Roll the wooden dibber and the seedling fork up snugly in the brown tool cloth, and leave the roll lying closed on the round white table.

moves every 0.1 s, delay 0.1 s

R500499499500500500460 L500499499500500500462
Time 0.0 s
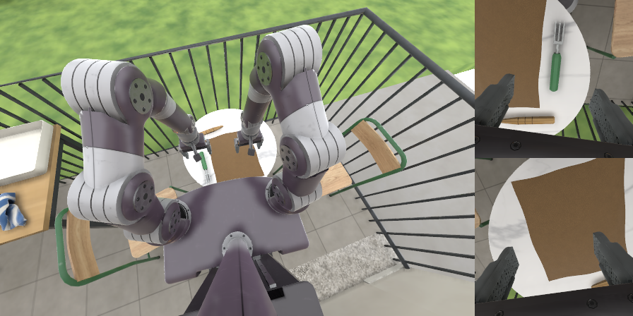C567 R516672339500600499402500478094e525548319 L459668331500600501402500478094e456548300

R501502502500497500460 L500503500
R503506507500492500460 L499509502
R506515516500482500480 L497521505500499500500
R508524525501472500500 L496534508500498500500
R510531533501464500500 L495545510500498500500
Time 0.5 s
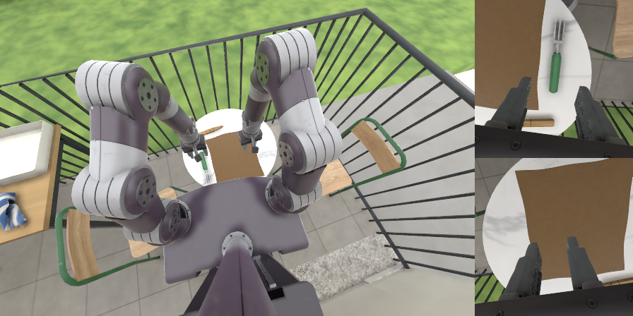C567 R517677344500600499408500461034e525551324 L458674333500600501403500477056e456551305

R512535537501459500500 L494550512500498500500
R513536538501457500500 L493551512500498500500
R514536538501457500500 L493551512501498500500
R513536538501457499500 L494550511501498500500
R513536538502457499500 L495547511501498500500
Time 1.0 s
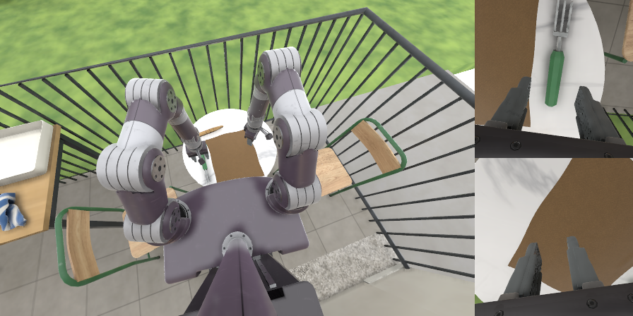C567 R523695362500600499458499409034e528569340 L455700339500600499404500474056e455573321

R513535537502458500500 L495538509
R512533536501460500500 L496525506501499500500
R510526528501468499500 L498513503
R507517519502478499500
R503509510502488500500 L500500499
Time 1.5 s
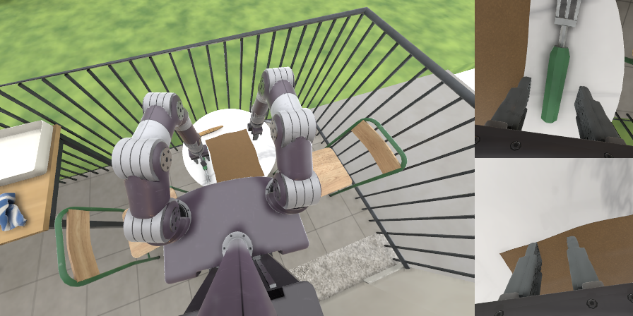C567 R528712379500600499522499402034e533589351 L453715343500600500404500472056e453590327

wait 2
R500499499
R500499499500500500500
hold
L500498499
hold
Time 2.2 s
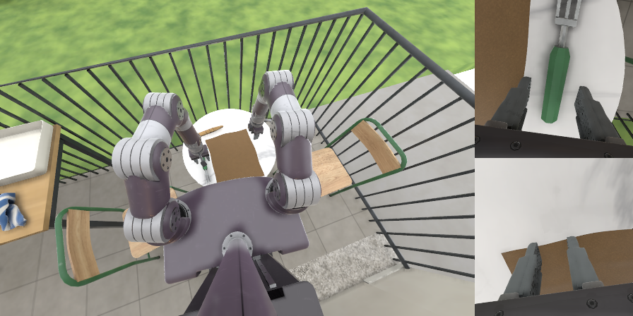C567 R529713381500600500529500404034e534592352 L453715343500600500404500472056e453590327

hold
L500501499
L498506498500498500500
L497512498500497501490
L497519498
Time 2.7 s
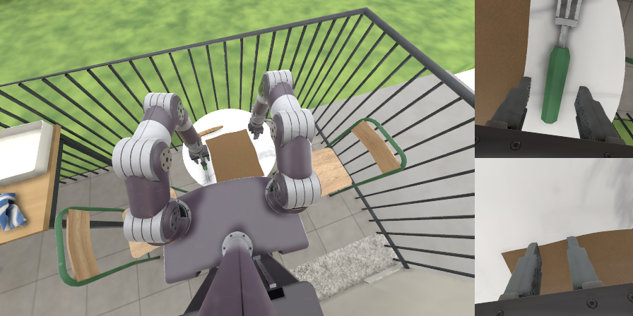C567 R529713381500600500529500404034e534592352 L453716343500600500404500471056e453591328

L499521499500499500500
L500517499
L500510499
L500504499
hold
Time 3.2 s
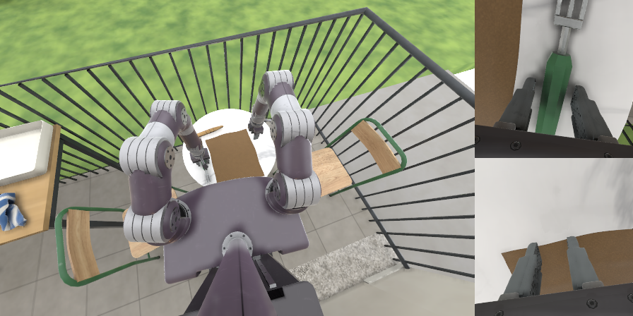C567 R529713381500600500529500404034e534592352 L452725343500600499405500469046e453599329

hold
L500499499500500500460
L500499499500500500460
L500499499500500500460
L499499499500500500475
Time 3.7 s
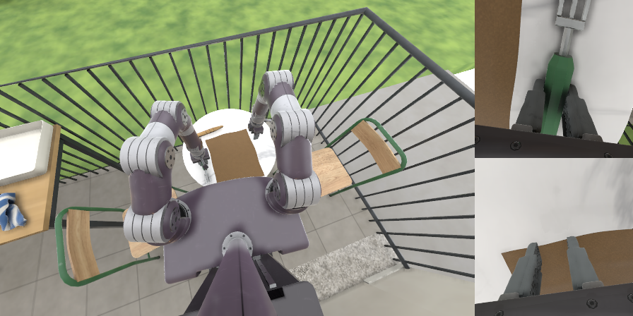C567 R529713381500600500529500404034e534592352 L452725343500600500405500469025e453599329

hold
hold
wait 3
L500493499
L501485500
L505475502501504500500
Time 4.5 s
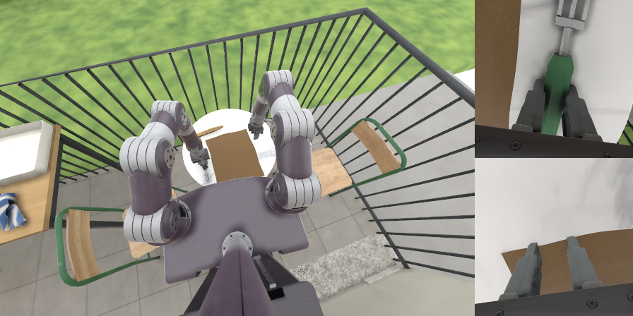C567 R529713381500600500529500404034e534592352 L452724343500600500405500469025e453599329

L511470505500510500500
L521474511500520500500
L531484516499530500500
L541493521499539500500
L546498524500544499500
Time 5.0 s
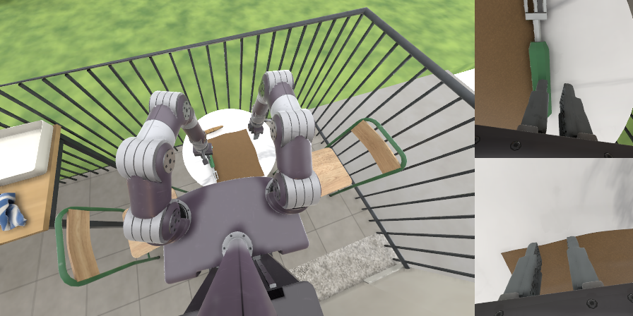C567 R529713381500600500529500404034e534592352 L461712347499600500400499495003e459589328

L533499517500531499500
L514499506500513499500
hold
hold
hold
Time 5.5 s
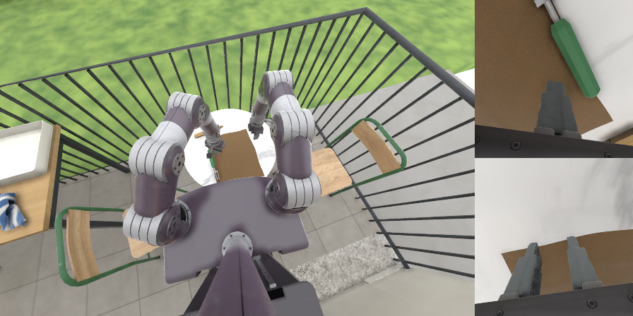C567 R529713381500600500529500404034e534592352 L474712354499600500407500537000e468591328

L500499499500500500500
R499499498500499500522 L498499499500501500534
R493499496500495500500 L492498499500505500500
R485499492500490500500 L482496498500511500500
R472499485500481500500 L467493497500520499500
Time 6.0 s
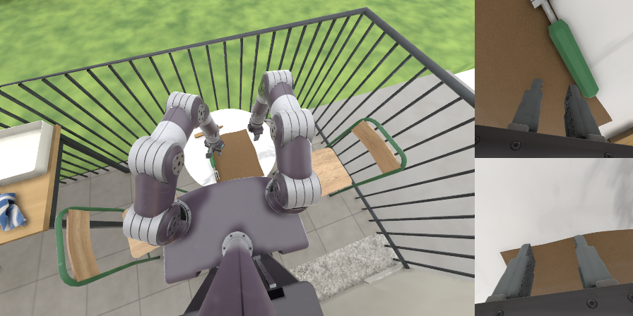C567 R528713381500600500532500405056e533592352 L472712354500600499408500540034e467590328

R461498480501474500500 L455490496500528499500
R454498476501469500500 L447488496501533499500
R452499474500466500500 L445488495501536500500
R451499474500465500500 L446489496500535500500
R450499474500465500500 L451490496500532500500
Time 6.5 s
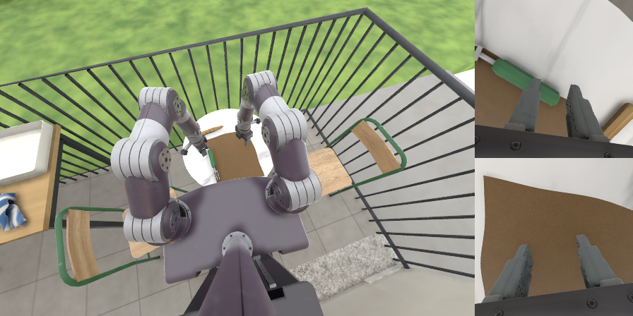C567 R509713371500600500571500429056e519590347 L450707353501600500438500579034e451585327

R450499473500465500500 L463492497500523501500
R451499473500465500500 L477494498500515501500
R451499474500465500500 L490496499
R452499474499465501500 L497498499
R454500475499467501500
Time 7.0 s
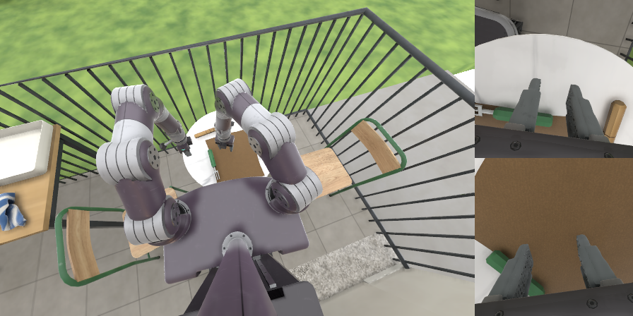C567 R484713357501600501599499485056e500590337 L434704351501600500471500596034e439582326

R459499478500470501500
R469499484500478501500
R481499489500487501500
R492499495500494500500
R498499499
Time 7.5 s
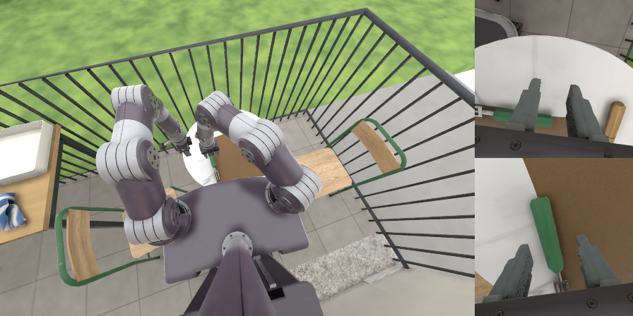C567 R466713348500600500596500529056e489592328 L434704351500600500470500596034e439582326

hold
hold
hold
hold
R501498499
L502499500
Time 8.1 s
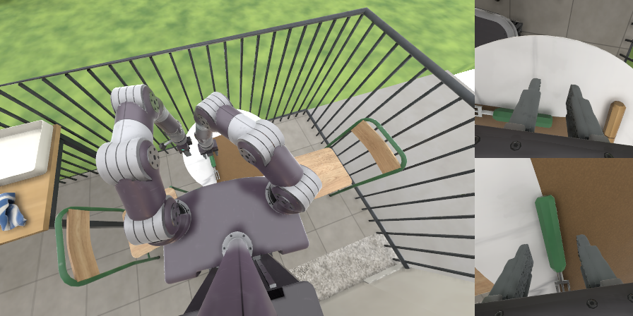C567 R466713347501600501595499531056e488592328 L434704351500600500470500595034e439582326

hold
L501499499
R501499499
hold
R502501497
R502505494
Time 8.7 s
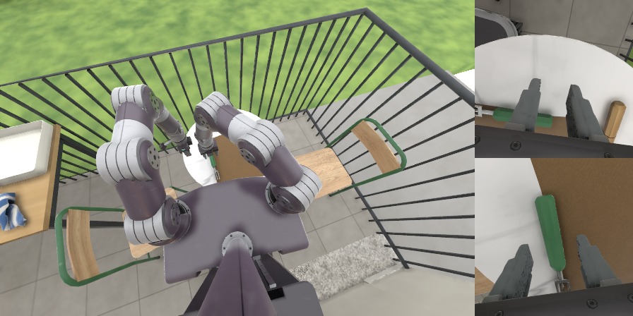C567 R466713347500600501595499531056e488592328 L434704351500600500470500595034e439582326

R503511492
R503518491500500501490
R502521493
R501519496
R501513499
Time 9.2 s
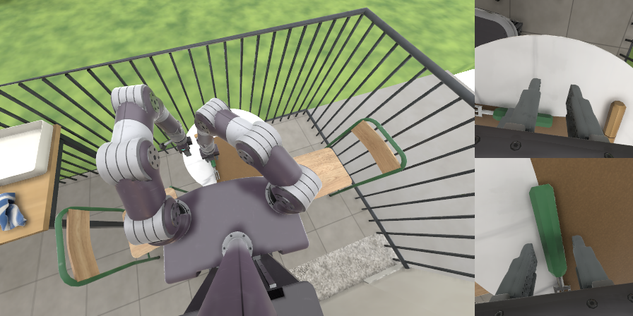C567 R466721344500600500595500531046e487598327 L434704351500600500470500595034e439582326

R501508500500500500500
R501504500
hold
hold
R501499499500500500460
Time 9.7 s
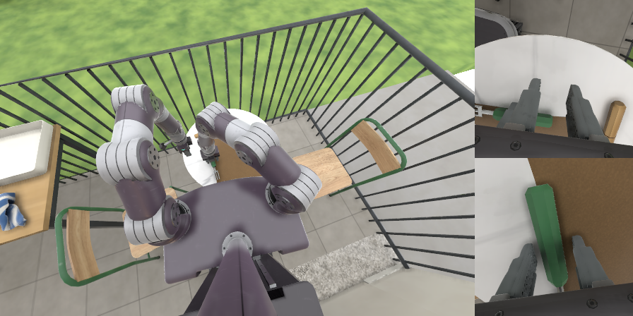C567 R467724344500600500595500531046e487602328 L434704351500600500470500595034e439582326

R501499499500500500460
R501499499500500500460
hold
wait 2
R500493500 L502500504500500500522
R501486500500501500500 L504502511500499500500
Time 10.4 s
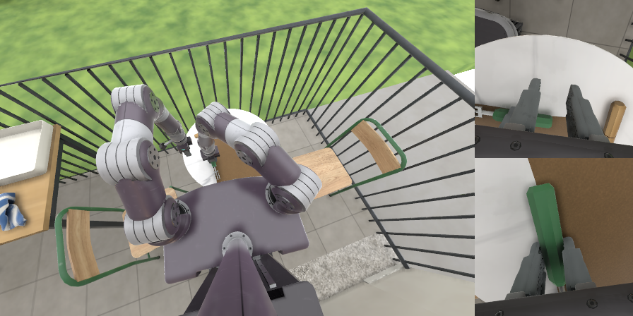C567 R467724344500600500595500531025e487602328 L434704351500600500470500595034e439582326

R504476502500504500500 L506504522500498500500
R509470504500509500500 L508507532500497500500
R515473509500519500500 L510509540501496500500
R523482514499528500500 L511510544501495500500
R531491520499538500500 L511511546501495500500
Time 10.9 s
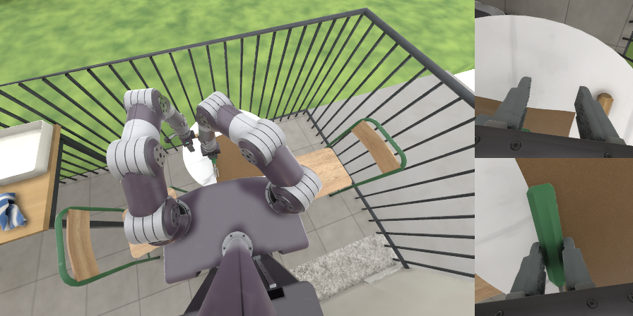C567 R469714345500600500598500522025e490591328 L436706362500600499467501594056e442590330

R536497523500545500500 L511511546501496501500
R539499525500549500500 L511510543501496501500
R539500525500550500500 L510508538501496500500
R539500525500549500500 L506506528501497500500
R537501523500546499500 L504503517
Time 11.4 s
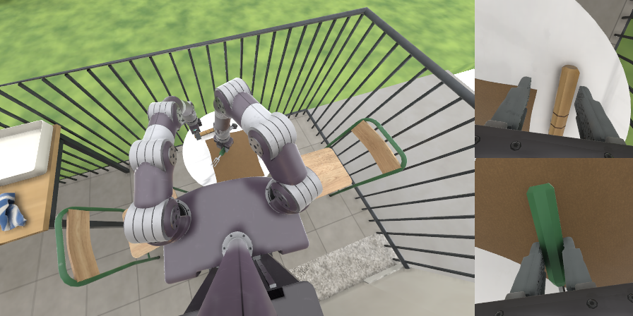C567 R487711358499600499581500442025e502589338 L441712387500600499459501591056e446609335

R531506519500539499500 L502501507501499500500
R523513515501530499500
R514522509501519500500 L500499500
R507527505501510500500 L500499499
R503522501
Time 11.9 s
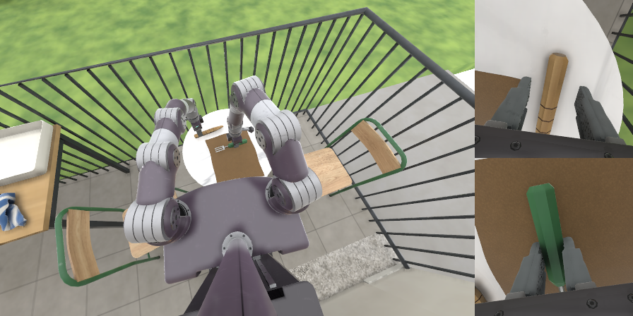C567 R500717367500600500532500405025e512594345 L442713391500600500457500590056e447615336

R501514500500501500510
R500505499500500500509
R500501499
hold
hold
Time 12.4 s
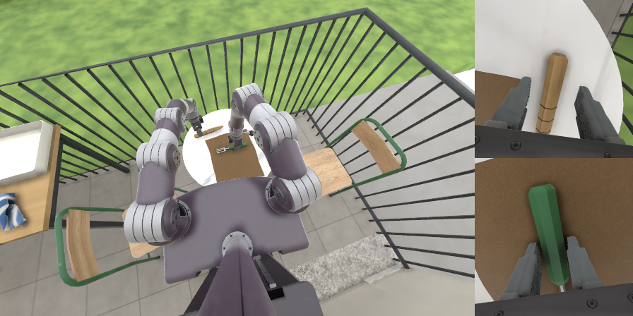C567 R501724368500600500529500404034e512601346 L442714391500600500457500590056e447615336

hold
hold
hold
R499499499
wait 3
R501492499 L499506498500501500500
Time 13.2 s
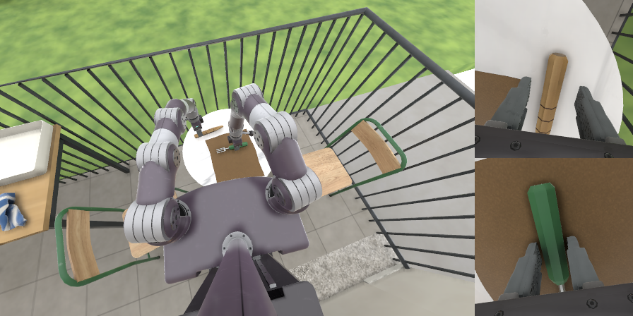C567 R501724368500600500529500404034e512601346 L442714391500600500457500590056e447615336

R501485499 L499514498500501500490
R502476500 L499521498
R504472501 L500522498
R512476505 L500517499
R523486509 L500511499501501500460
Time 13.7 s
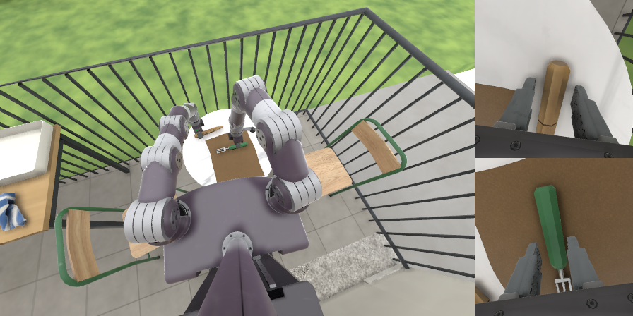C567 R502714368500600500529500404034e513593345 L442722391500600499458501591046e446624335

R536494514 L500504499501501500460
R544498519 L501502499500500500490
R546499520 L501502498500500500490
R544499519 L501502498500500500490
R533499513
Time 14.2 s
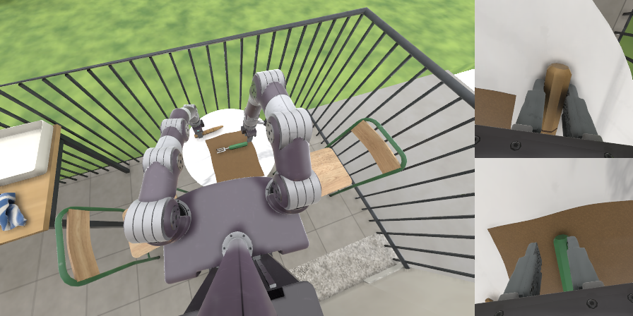C567 R521712377499600500529500404034e527590350 L442724392500600500459500591025e446627335

R521500508
R510500503 L500502498
hold
R500499500
hold
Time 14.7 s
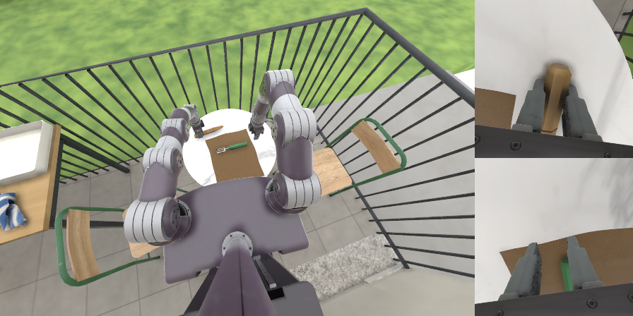C567 R529712380499600500529500404034e534591351 L442724392500600500459500591025e446627335

hold
hold
R494500503500500500497 L501495498
R487500508500500500497 L501486498
R476501515 L504473496
R468502520 L508467490
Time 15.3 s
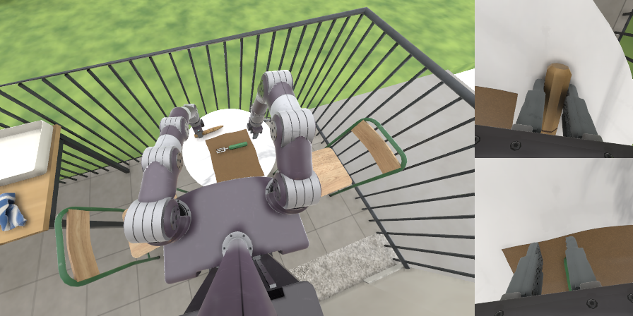C567 R527712381500600499529500404031e532592351 L442723391500600500459500591025e446624335

R463503524501500500500 L517471480500502500500
R463503524 L525481471
R471502518 L534490463499503500500
R482501511 L539496458499504500500
R492500505 L541498455499504500500
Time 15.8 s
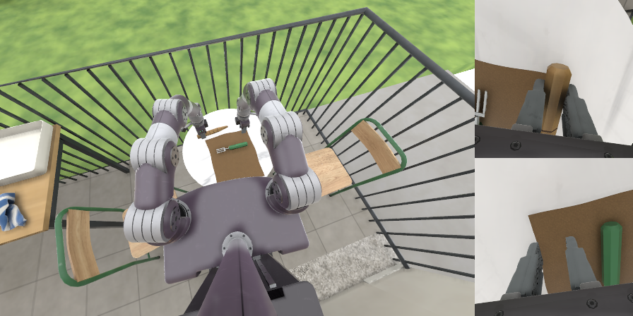C567 R510714393500600500529500404031e523601352 L452711381500600501461499592025e453601334

L541499455499504500500
L541499456499504499500
L540500457500504499500
L535504462500503499500
L528510469499503500500
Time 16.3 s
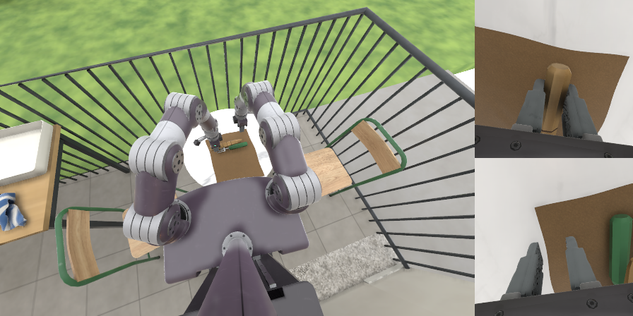C567 R508714395500600500529500404031e521603352 L473711359500600501468499595025e467592328

L518520480
R499500499 L510528488
L504525494
L501516497501500499510
L500507498501501499509
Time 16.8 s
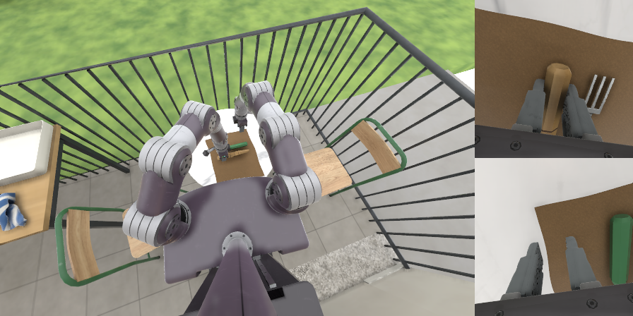C567 R507715394500600500529500404031e521603352 L482721350499600499470500595025e475599327

hold
L500499499500500500500
hold
hold
hold
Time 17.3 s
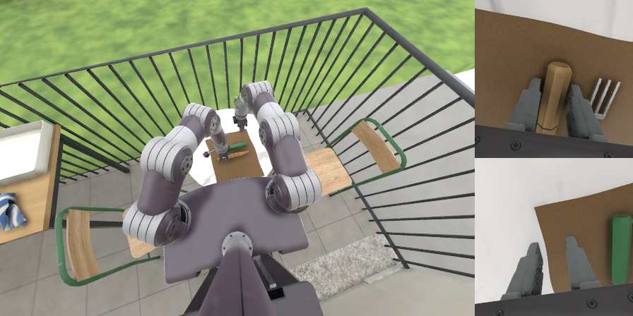C567 R507715394500600500529500404031e521603352 L482723350500600500471500596034e475601327

L499493499
L499486499
L499477500
L499471502
L497473507
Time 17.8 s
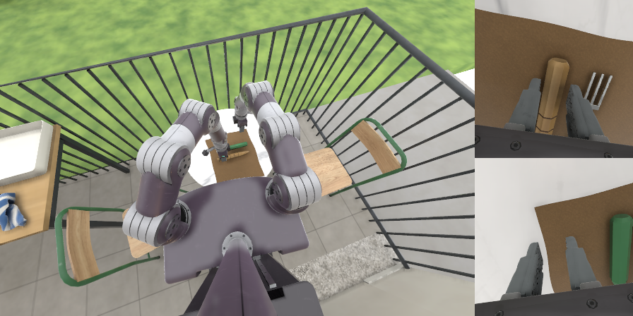C567 R507715394500600500529500404031e521603352 L482717350500600500471500596034e475596326

L494482513500500500497
L488492524500500500497
L483499534
L480503541
L479503544
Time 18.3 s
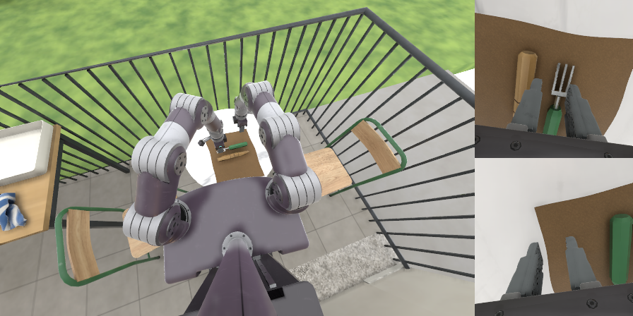C567 R507715395500600500529500404031e521603352 L477711362500600500471500596031e470592328

L480503542
L481502538
L486502527
L491501517
L496500508
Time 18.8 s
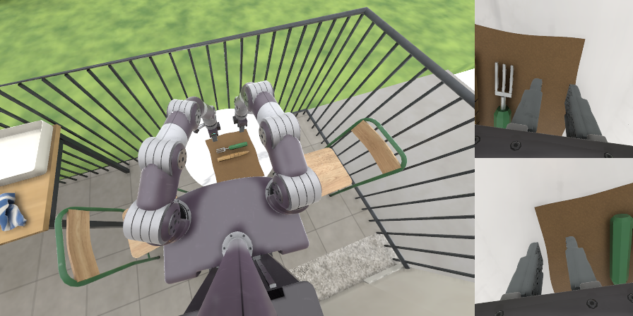C567 R508715394500600500529500404031e521603352 L468712380500600500471500596031e462603333

hold
hold
hold
R500506498 L500507500
R501514497 L500515500
R501521497 L500521501
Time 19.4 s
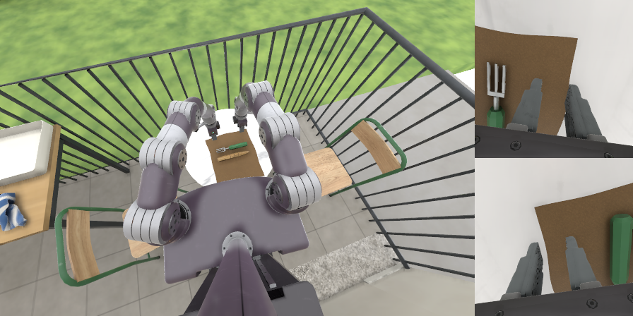C567 R507715394500600500529500404031e521604352 L467713382500600500471500596031e461606334

R501521497 L500521501
R500517497 L499517500
R500511498 L499511499
R500506499 L500506499
R500504499 L500504499
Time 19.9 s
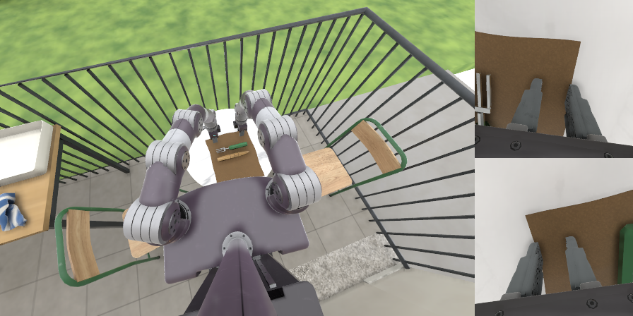C567 R508725393500600500529500404031e521612352 L467723383500600500471500596031e461616334

R500503499 L500503499
R500503499 L500503498
hold
L500500500
hold
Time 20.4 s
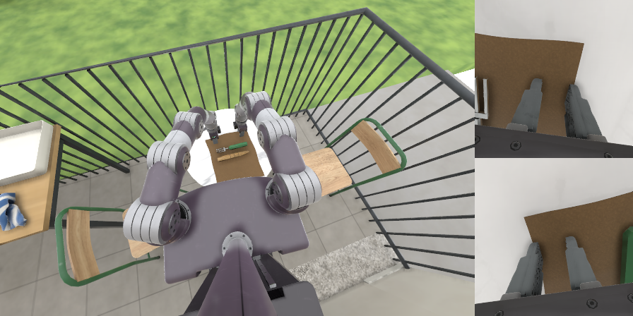C567 R508726394500600500529500404031e521614353 L467725383500600500471500596031e461618334

hold
R500502499500500500493 L500501499500500500493
R500502499499500500500
R500502499499500500493 L499501498499500500493
hold
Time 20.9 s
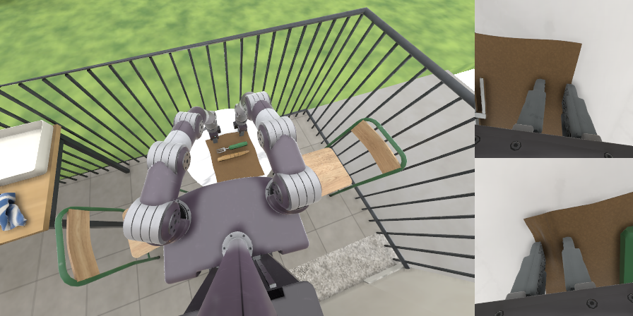C567 R508726394500600499529499404024e521614353 L467725383500600501471499596024e461618335

R500502498499500499493 L500501498500500500493
hold
R501501497499500499497 L500501498500500500497
hold
R500500498499499500497 L500500498499500500497
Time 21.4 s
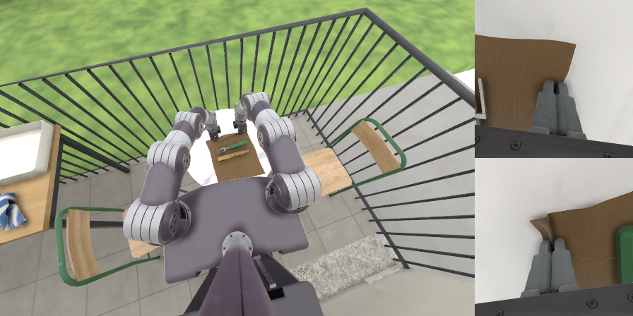C567 R508726394501600498529498404005e521615353 L467725383500600501471499596005e461618334

R500499498 L500499498
hold
hold
L499495499500500500532
R500499498500500500504 L499490499
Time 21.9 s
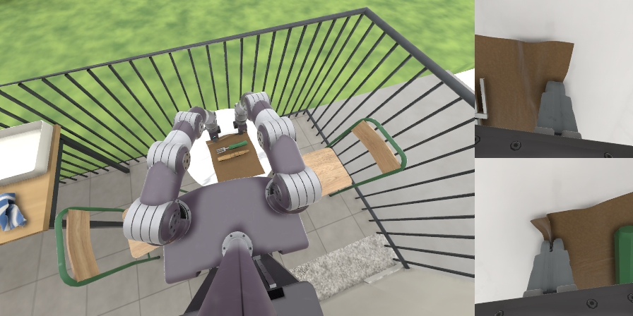C567 R508726393501600497530497405002e521615353 L467725383500600500471500596000e461618334

L500484499
L500480499
L500481499
L500487499
L500494499
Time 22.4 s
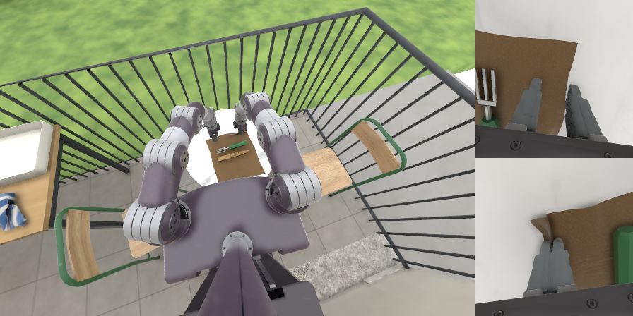C567 R508726393501600497530497405002e521615353 L467717383500600500471500596032e461610334

hold
hold
hold
L500504498
L500509497
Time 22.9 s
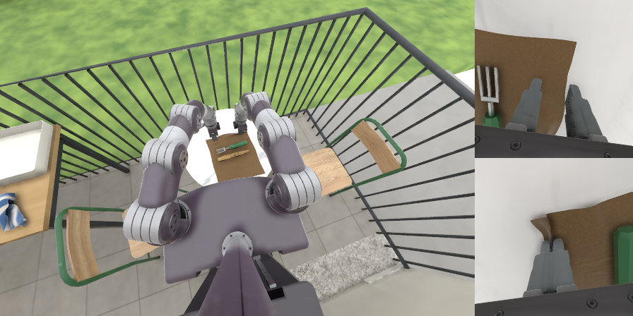C567 R508726393501600497530497405002e521615353 L467716383500600500471500596032e461609334

L500513497
L500514498
L500512498
L500509498
L500506499
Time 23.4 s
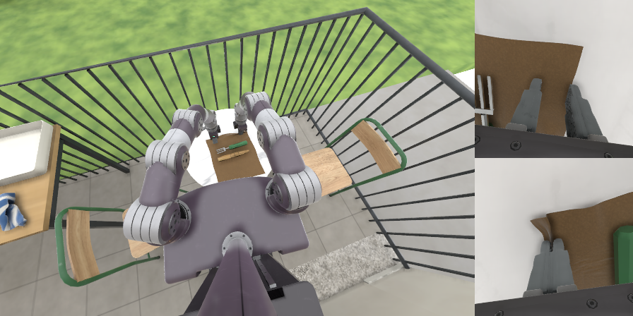C567 R508726393501600497530497405002e521615352 L467723382500600500471500596032e461615334

L500504499
L500503499
L500503499
hold
hold
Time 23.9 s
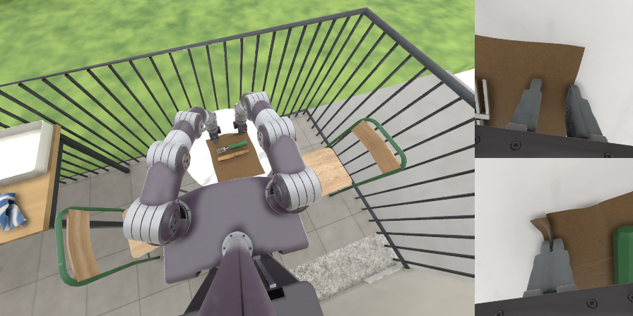C567 R508726393501600497530497405002e521615353 L467725382500600500471500596032e461617334

hold
L499502498500499500493
L499502498501499500500
L499502497501500500493
hold
L500502498500500501493
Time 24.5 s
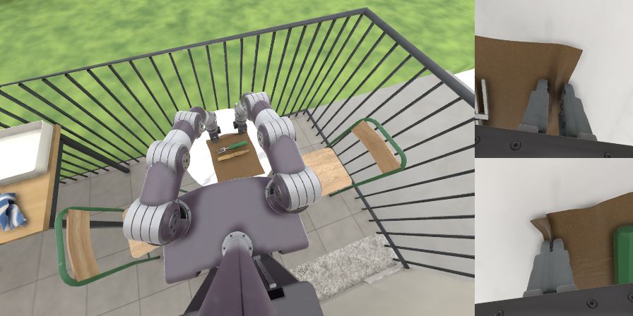C567 R508726393501600497530497405002e521615353 L467725382500600502470498595018e461617334

L500502498501500501500
L499501499501500500496
hold
L499500498500500500497
L499499498
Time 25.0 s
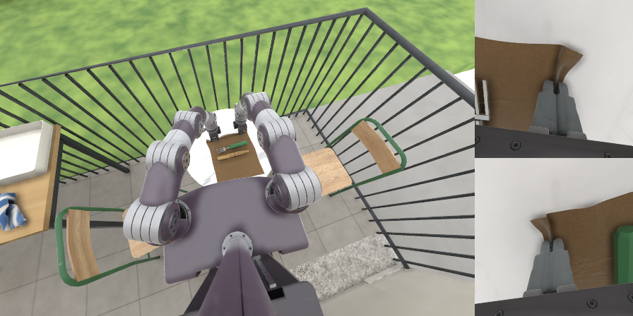C567 R508726393501600497530497405002e521615353 L467725383500600503470497595005e461616334

hold
hold
R501494498 L501494497
R501487495501501500500 L502486494499500500504
R502475489502501500500 L504475488
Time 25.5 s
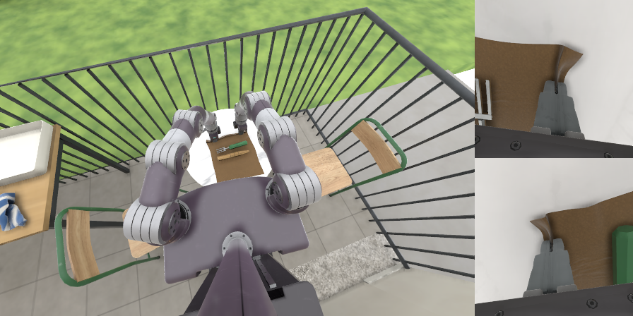C567 R508725393501600498530497405002e521614352 L467724381499600503470497595002e462615334

R504467481502500501500 L506467481498500500500
R507464473 L509464471
R510468465500500500500 L511467462
R512477458 L513477455
R513487453 L514487451
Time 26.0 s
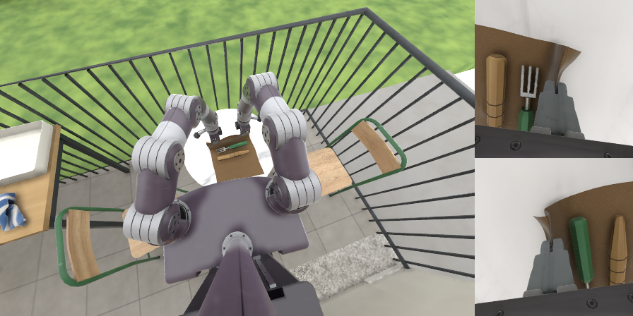C567 R511711383500600501529501404002e522593349 L471709371499600502470498595002e465595330

R514498451 L514497450
R514506451 L514505451
R512514457 L512513457
R510519466 L510519465
R507525477 L506525476
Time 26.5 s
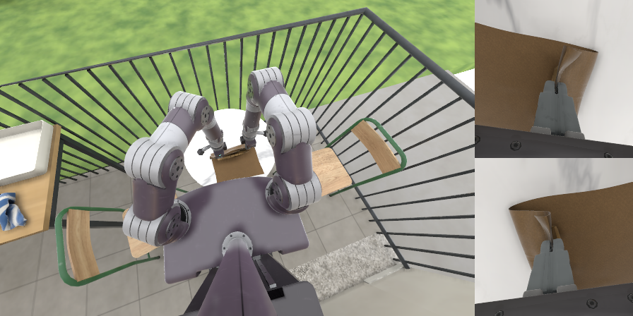C567 R519712358500600500529500404002e523585345 L478710346499600501470499595002e472587324

R504527486 L504527486
R501522493 L501522493
R500514497 L500514496
hold
L500501499
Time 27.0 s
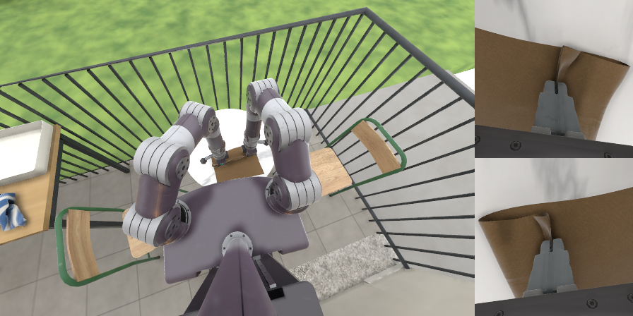C567 R520723352500600500529500404002e523595346 L480721340500600500470500595002e475596324

R500499499
hold
hold
hold
hold
R499499499500500500514 L500499499500500500514
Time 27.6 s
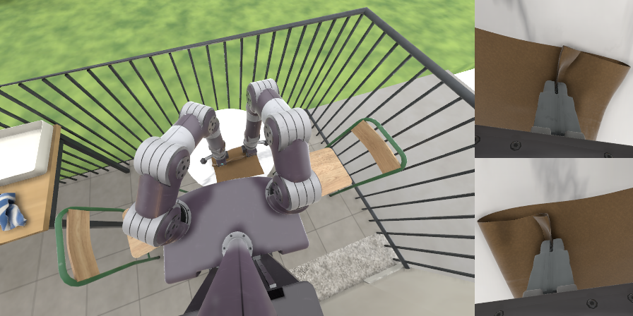C567 R520723353500600500529500404002e523596346 L480721340500600500470499595002e475597324

hold
hold
hold
R500495499 L500495498
R501488498 L500488497
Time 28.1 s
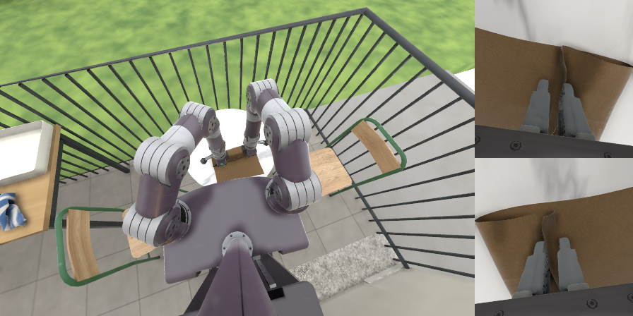C567 R520723353500600500529500404016e523596346 L480721340500600500470500595016e475597324

R500483492 L503483493
R498481483 L509482487
R497485478500500500516 L513485483499500500516
R497492478 L513491484
R498497485 L509497488
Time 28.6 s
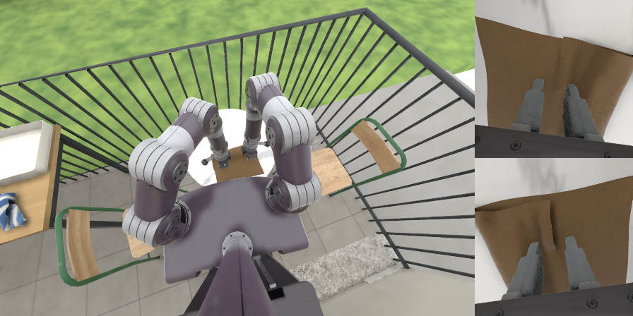C567 R520715346500600500529500404032e522588343 L484714335500600500470500595032e478589321

R499499492 L504500494
hold
hold
hold
hold
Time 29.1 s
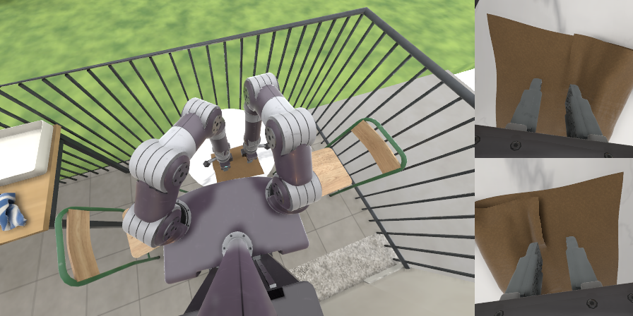C567 R519715343500600500529500404032e520588342 L486714333500600500470500595032e480589320

hold
B496500500
B483499500
B468497500
B458496500
B459496500
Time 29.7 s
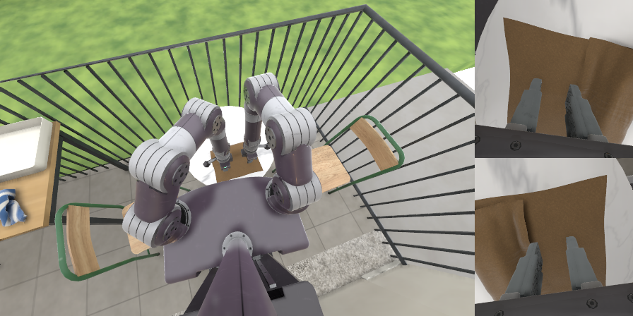C567 R520716341500600499529499404032e522587339 L487714331500600499470501595032e481588316

L500499499501500500500 B471498500
B488499500
hold
L498502505
hold
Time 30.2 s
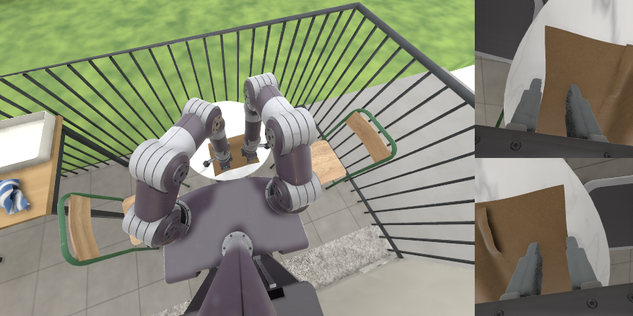C567 R519715344500600500529500404032e521588342 L486714333500600500470500595032e480589320

hold
hold
hold
hold
R499507500 L499507502
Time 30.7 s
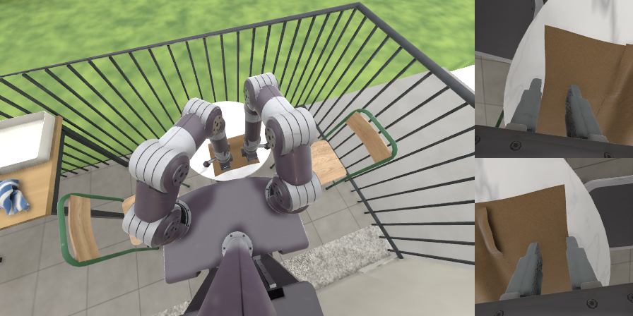C567 R519715344500600500529500404032e520588343 L486713333500600500470500595032e480588320

R500514499 L499514502
R500519498 L498519502
R500519499 L498519503
R499516498 L498516502
R499511499 L499511501
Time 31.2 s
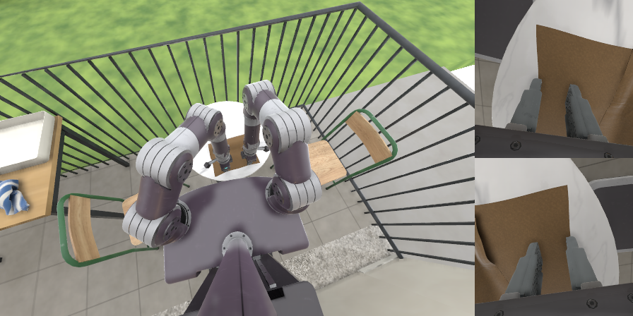C567 R519723343500600500529500404032e520595344 L485722335500600500470500595032e480595322

R500506499 L500506500
R500504499 L500504499
R500503499 L500503499
R500503500 L500503499
hold
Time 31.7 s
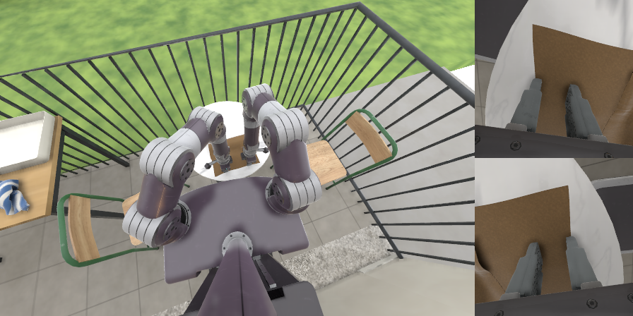C567 R519726343500600500529500404032e520599344 L485725335500600500470500595032e480600322

hold
R500502499500500500493 L500501499499500500493
L500502499
R500502500499499500493
L499502499499500499493
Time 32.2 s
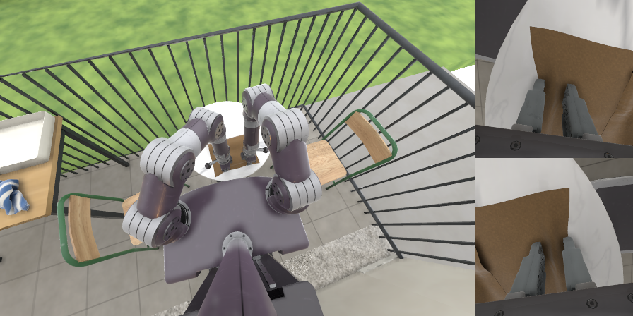C567 R519726343500600499529499404018e520599345 L485725335500600500470500595025e480600323

R500502499499500500493 L499502498498500499500
L500502498498500500493
R500502498499500499496
L499502498499500500496
R500501498499500500497 L499501498
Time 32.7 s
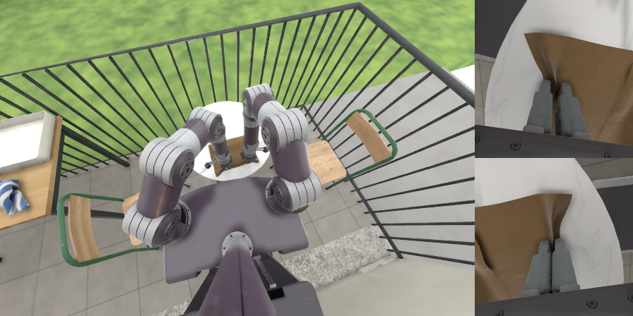C567 R519726344501600498530497404006e520599345 L486725335501600498470502595005e480600323

R500500498 L499500498499500500497
hold
L500500498
R500500498500500500497
R500500498500500500504
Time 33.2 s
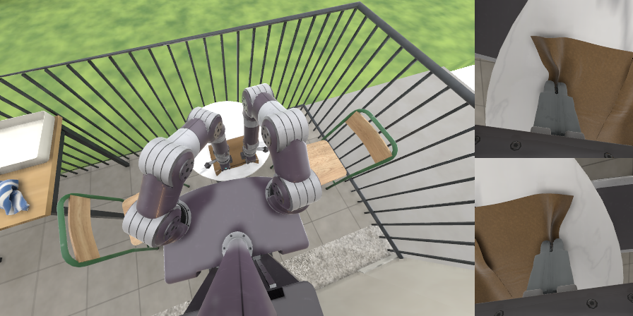C567 R519726343501600497529497404002e520599345 L485725335501600498470502595002e479600322

L499500499500500500504
R500495500 L499495500
R499489501 L499489502
R497477507501500500500 L498477507501500500500
R495465513502500500500 L497466514502500501500
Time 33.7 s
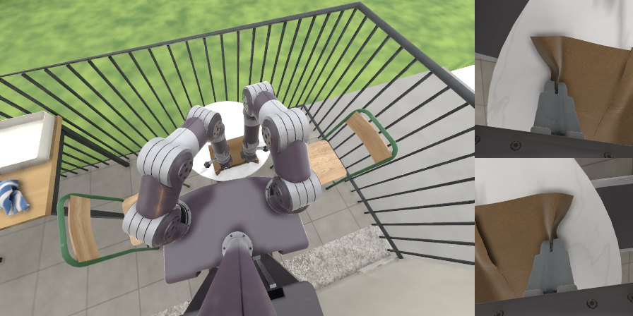C567 R519723344501600497529497404002e520597344 L485722335501600498470502595002e479598322

R492460523502500500500 L494461523
R489462532 L491463531
R487468541 L488468538500500500500
R486473546 L487474543
R486481548 L486482545
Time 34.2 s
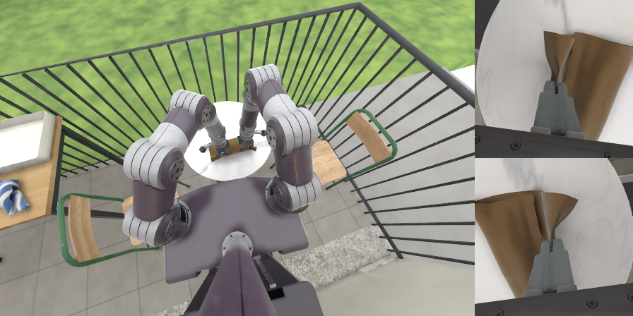C567 R515707357500600499529499404002e521581342 L481705348500600500470501595002e473584323

R485488549 L486489547
R485500549501500500500 L486501548
R486512548 L486513547
R487525543 L487525542
R489534537 L489533536
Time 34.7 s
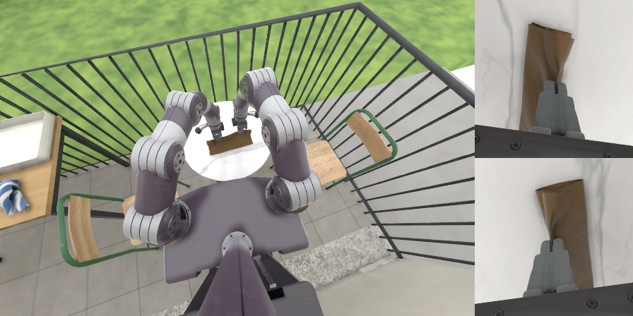C567 R506705385501600499529499404002e520588347 L473704375500600499470501595002e466592330

R492538526 L492538526
R496538515 L495539515
R498530506 L498531506
R499520501 L500520501
R500509500 L501509499
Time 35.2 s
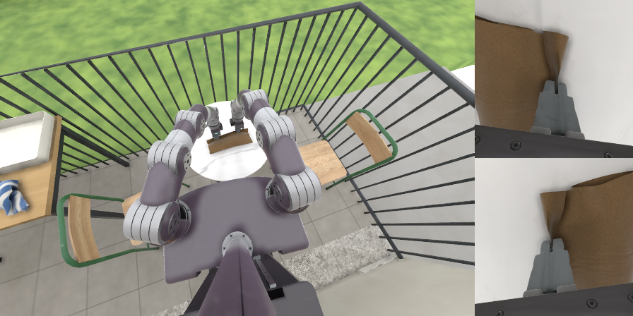C567 R503722395500600499529499404002e519611351 L470721385500600499470501595002e463616334

hold
R500500499
hold
hold
hold
R500499499500500500514 L499500499500500500514
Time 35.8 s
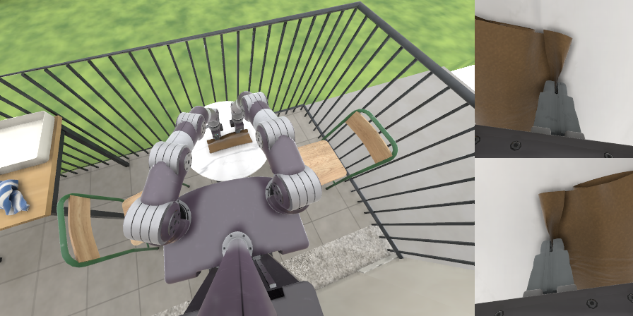C567 R503724395500600500529500404002e519614351 L470723385500600500470500595002e463619334

hold
L500499499
hold
R500497499 L500497499
R500492501 L498493500
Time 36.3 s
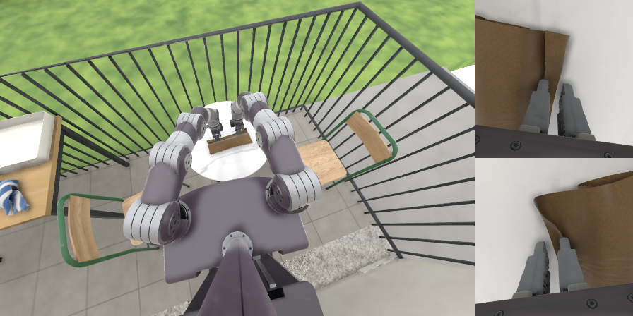C567 R503724395500600500529500404016e519614351 L470723385500600500470500595016e463619334

R499485502 L494486501
R497479500 L488478502
R494478494 L482473500
R490484482 L472476494
R488492471500500500540 L464481489500500500524
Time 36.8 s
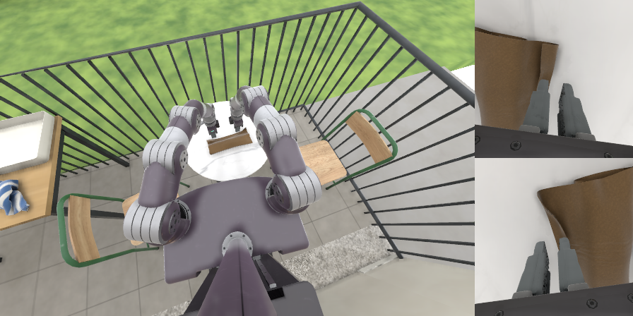C567 R501716394500600500529500404016e518607351 L464714385500600500470500595016e460611334

R486497461500500500540 L457484485
R486499460500500500540 L456484484
R489500468500500500520 L457485484
R493500481 L463488486
R497499492 L474492490
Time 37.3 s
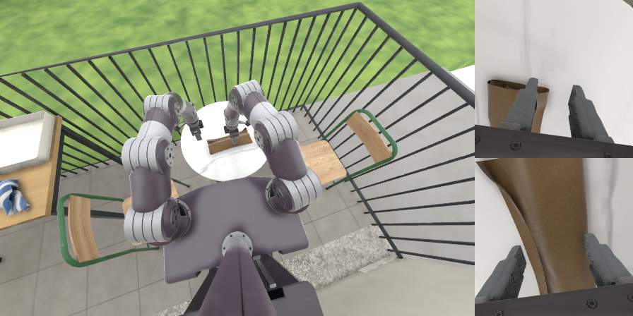C567 R496715378500600501529501404074e512597346 L443706378500600500470500595040e448597333

L485495494
L494497497
hold
L500499499
hold
R501501498
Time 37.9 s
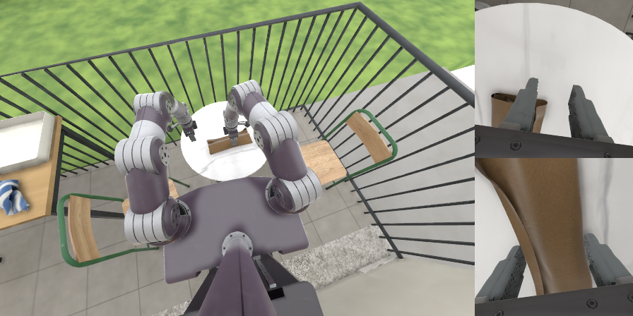C567 R495715376500600500529500404074e511597345 L437704376500600500470500595040e443594332

R501507496
R502514494
R502520493
R502521494
R501516497
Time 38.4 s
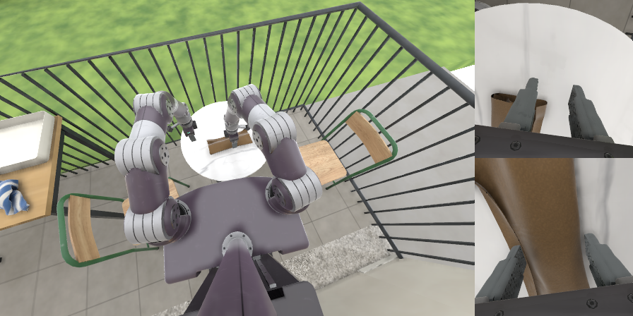C567 R496722374500600500529500404074e511601346 L437704376500600500470500595040e443594332

R501509499
R500503500
R500501499
hold
R501499499500500500497
hold
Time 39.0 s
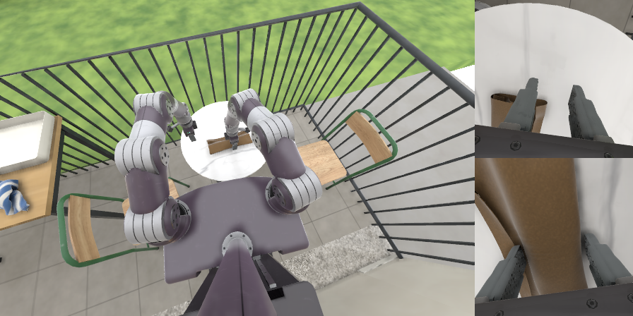C567 R496726374500600500529500404074e511606346 L437704376500600500470500595040e443594332

hold
R500499499500500501497
hold
R500499499500500500497
hold
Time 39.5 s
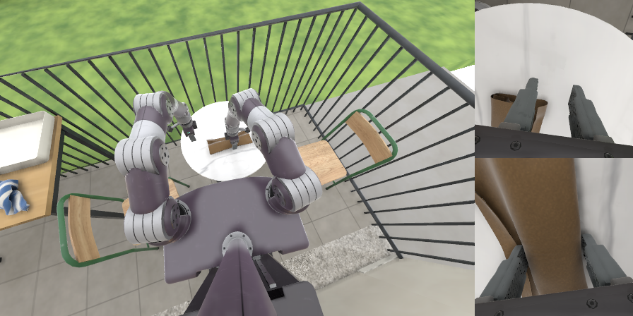C567 R496726374500600500529500404068e511606346 L437704376500600500470500595040e443594332

R500499499500500500497
hold
R501499499500500500497
hold
R500499499500500500497
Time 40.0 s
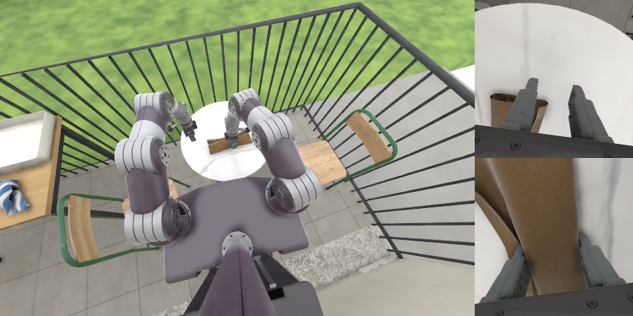C567 R496726374500600500529500404059e511606346 L437704376500600500470500595040e443594332

hold
R500499500500500500497
hold
R501499499500500500497
hold
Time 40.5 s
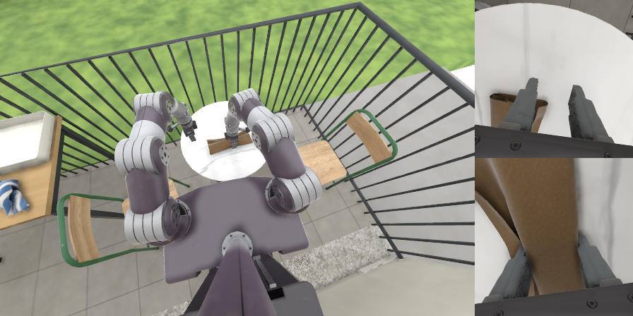C567 R496725374500600500529500404055e511606346 L437704376500600500470500595040e443594332

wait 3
R500494499
R500487498
R501474498
R501465497
R501464498
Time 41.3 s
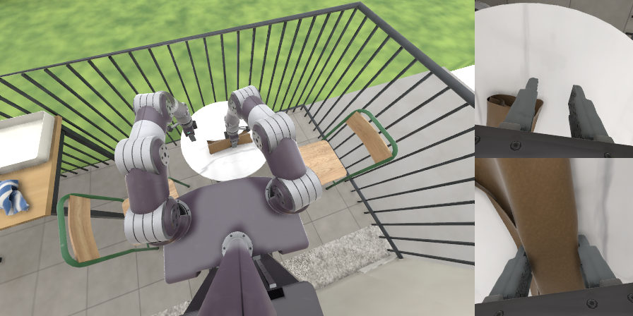C567 R496721373500600500529500404055e511601345 L437705376500600500470500595040e443594331

R500471499
R499484503
R498498507
R496513514
R495523520
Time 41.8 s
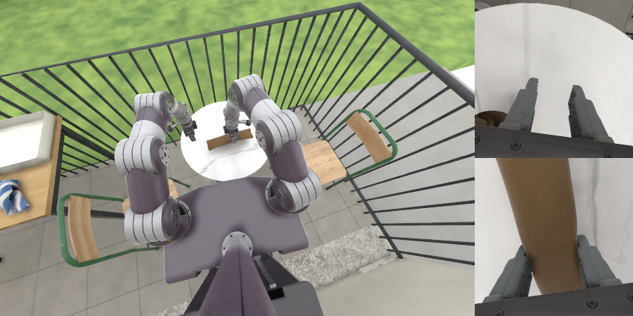C567 R496710375500600500529500404055e512591344 L437704376500600500470500595040e443594332

R493525525
R492521528
R493514523
R495508515
R498503507
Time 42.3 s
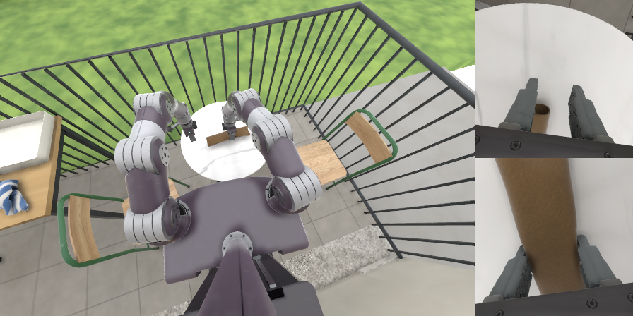C567 R492721387500600499529499404055e511609348 L437705376500600500470500595040e443594331

hold
hold
hold
R499503502
R498506505
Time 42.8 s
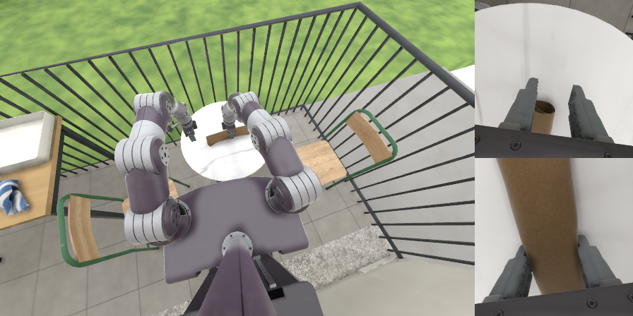C567 R491722389500600500529500404055e511611348 L437704376500600500470500595040e443594331

R498507505
R499506505501500500515
hold
hold
hold
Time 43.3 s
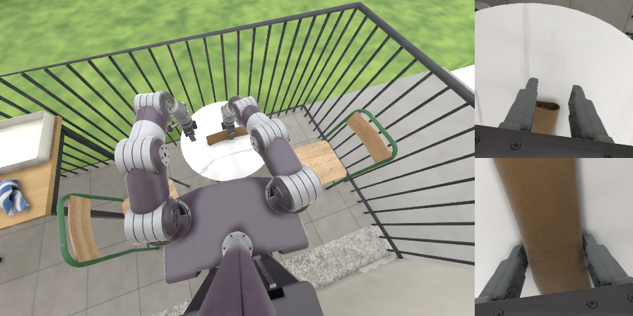C567 R491725391500600500529500404070e511617348 L437704376500600500470500595040e443594331

R500498499
R500494499
R500487499
R501476499
R503467499
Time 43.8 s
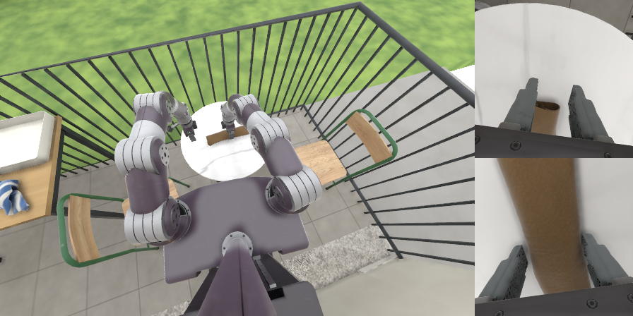C567 R490723391500600500529500404070e511614348 L437705376500600500470500595040e443594331

R510464497
R518465495
R524468493
R526471493
R521478495
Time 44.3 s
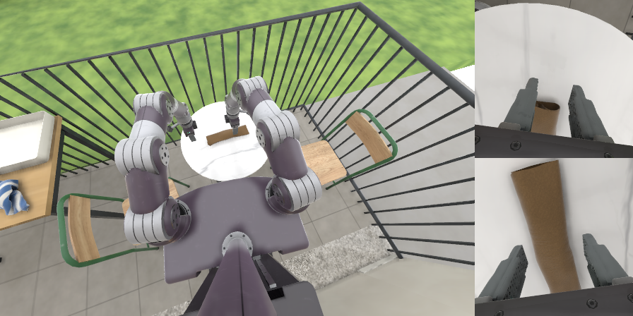C567 R498705390500600501530501404070e515596348 L437705376500600500470500595040e443594332

R514486496
R507494497
hold
hold
R500499499
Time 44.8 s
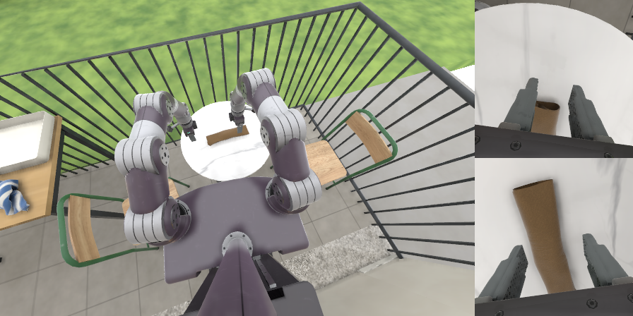C567 R503700389500600500529500404070e519588347 L437705376500600500470500595040e443594332

hold
hold
hold
hold
hold
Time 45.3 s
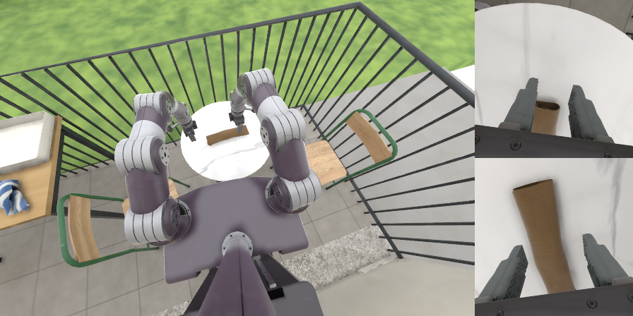C567 R503700389500600500529500404070e519588347 L437704376500600500470500595040e443594332

done
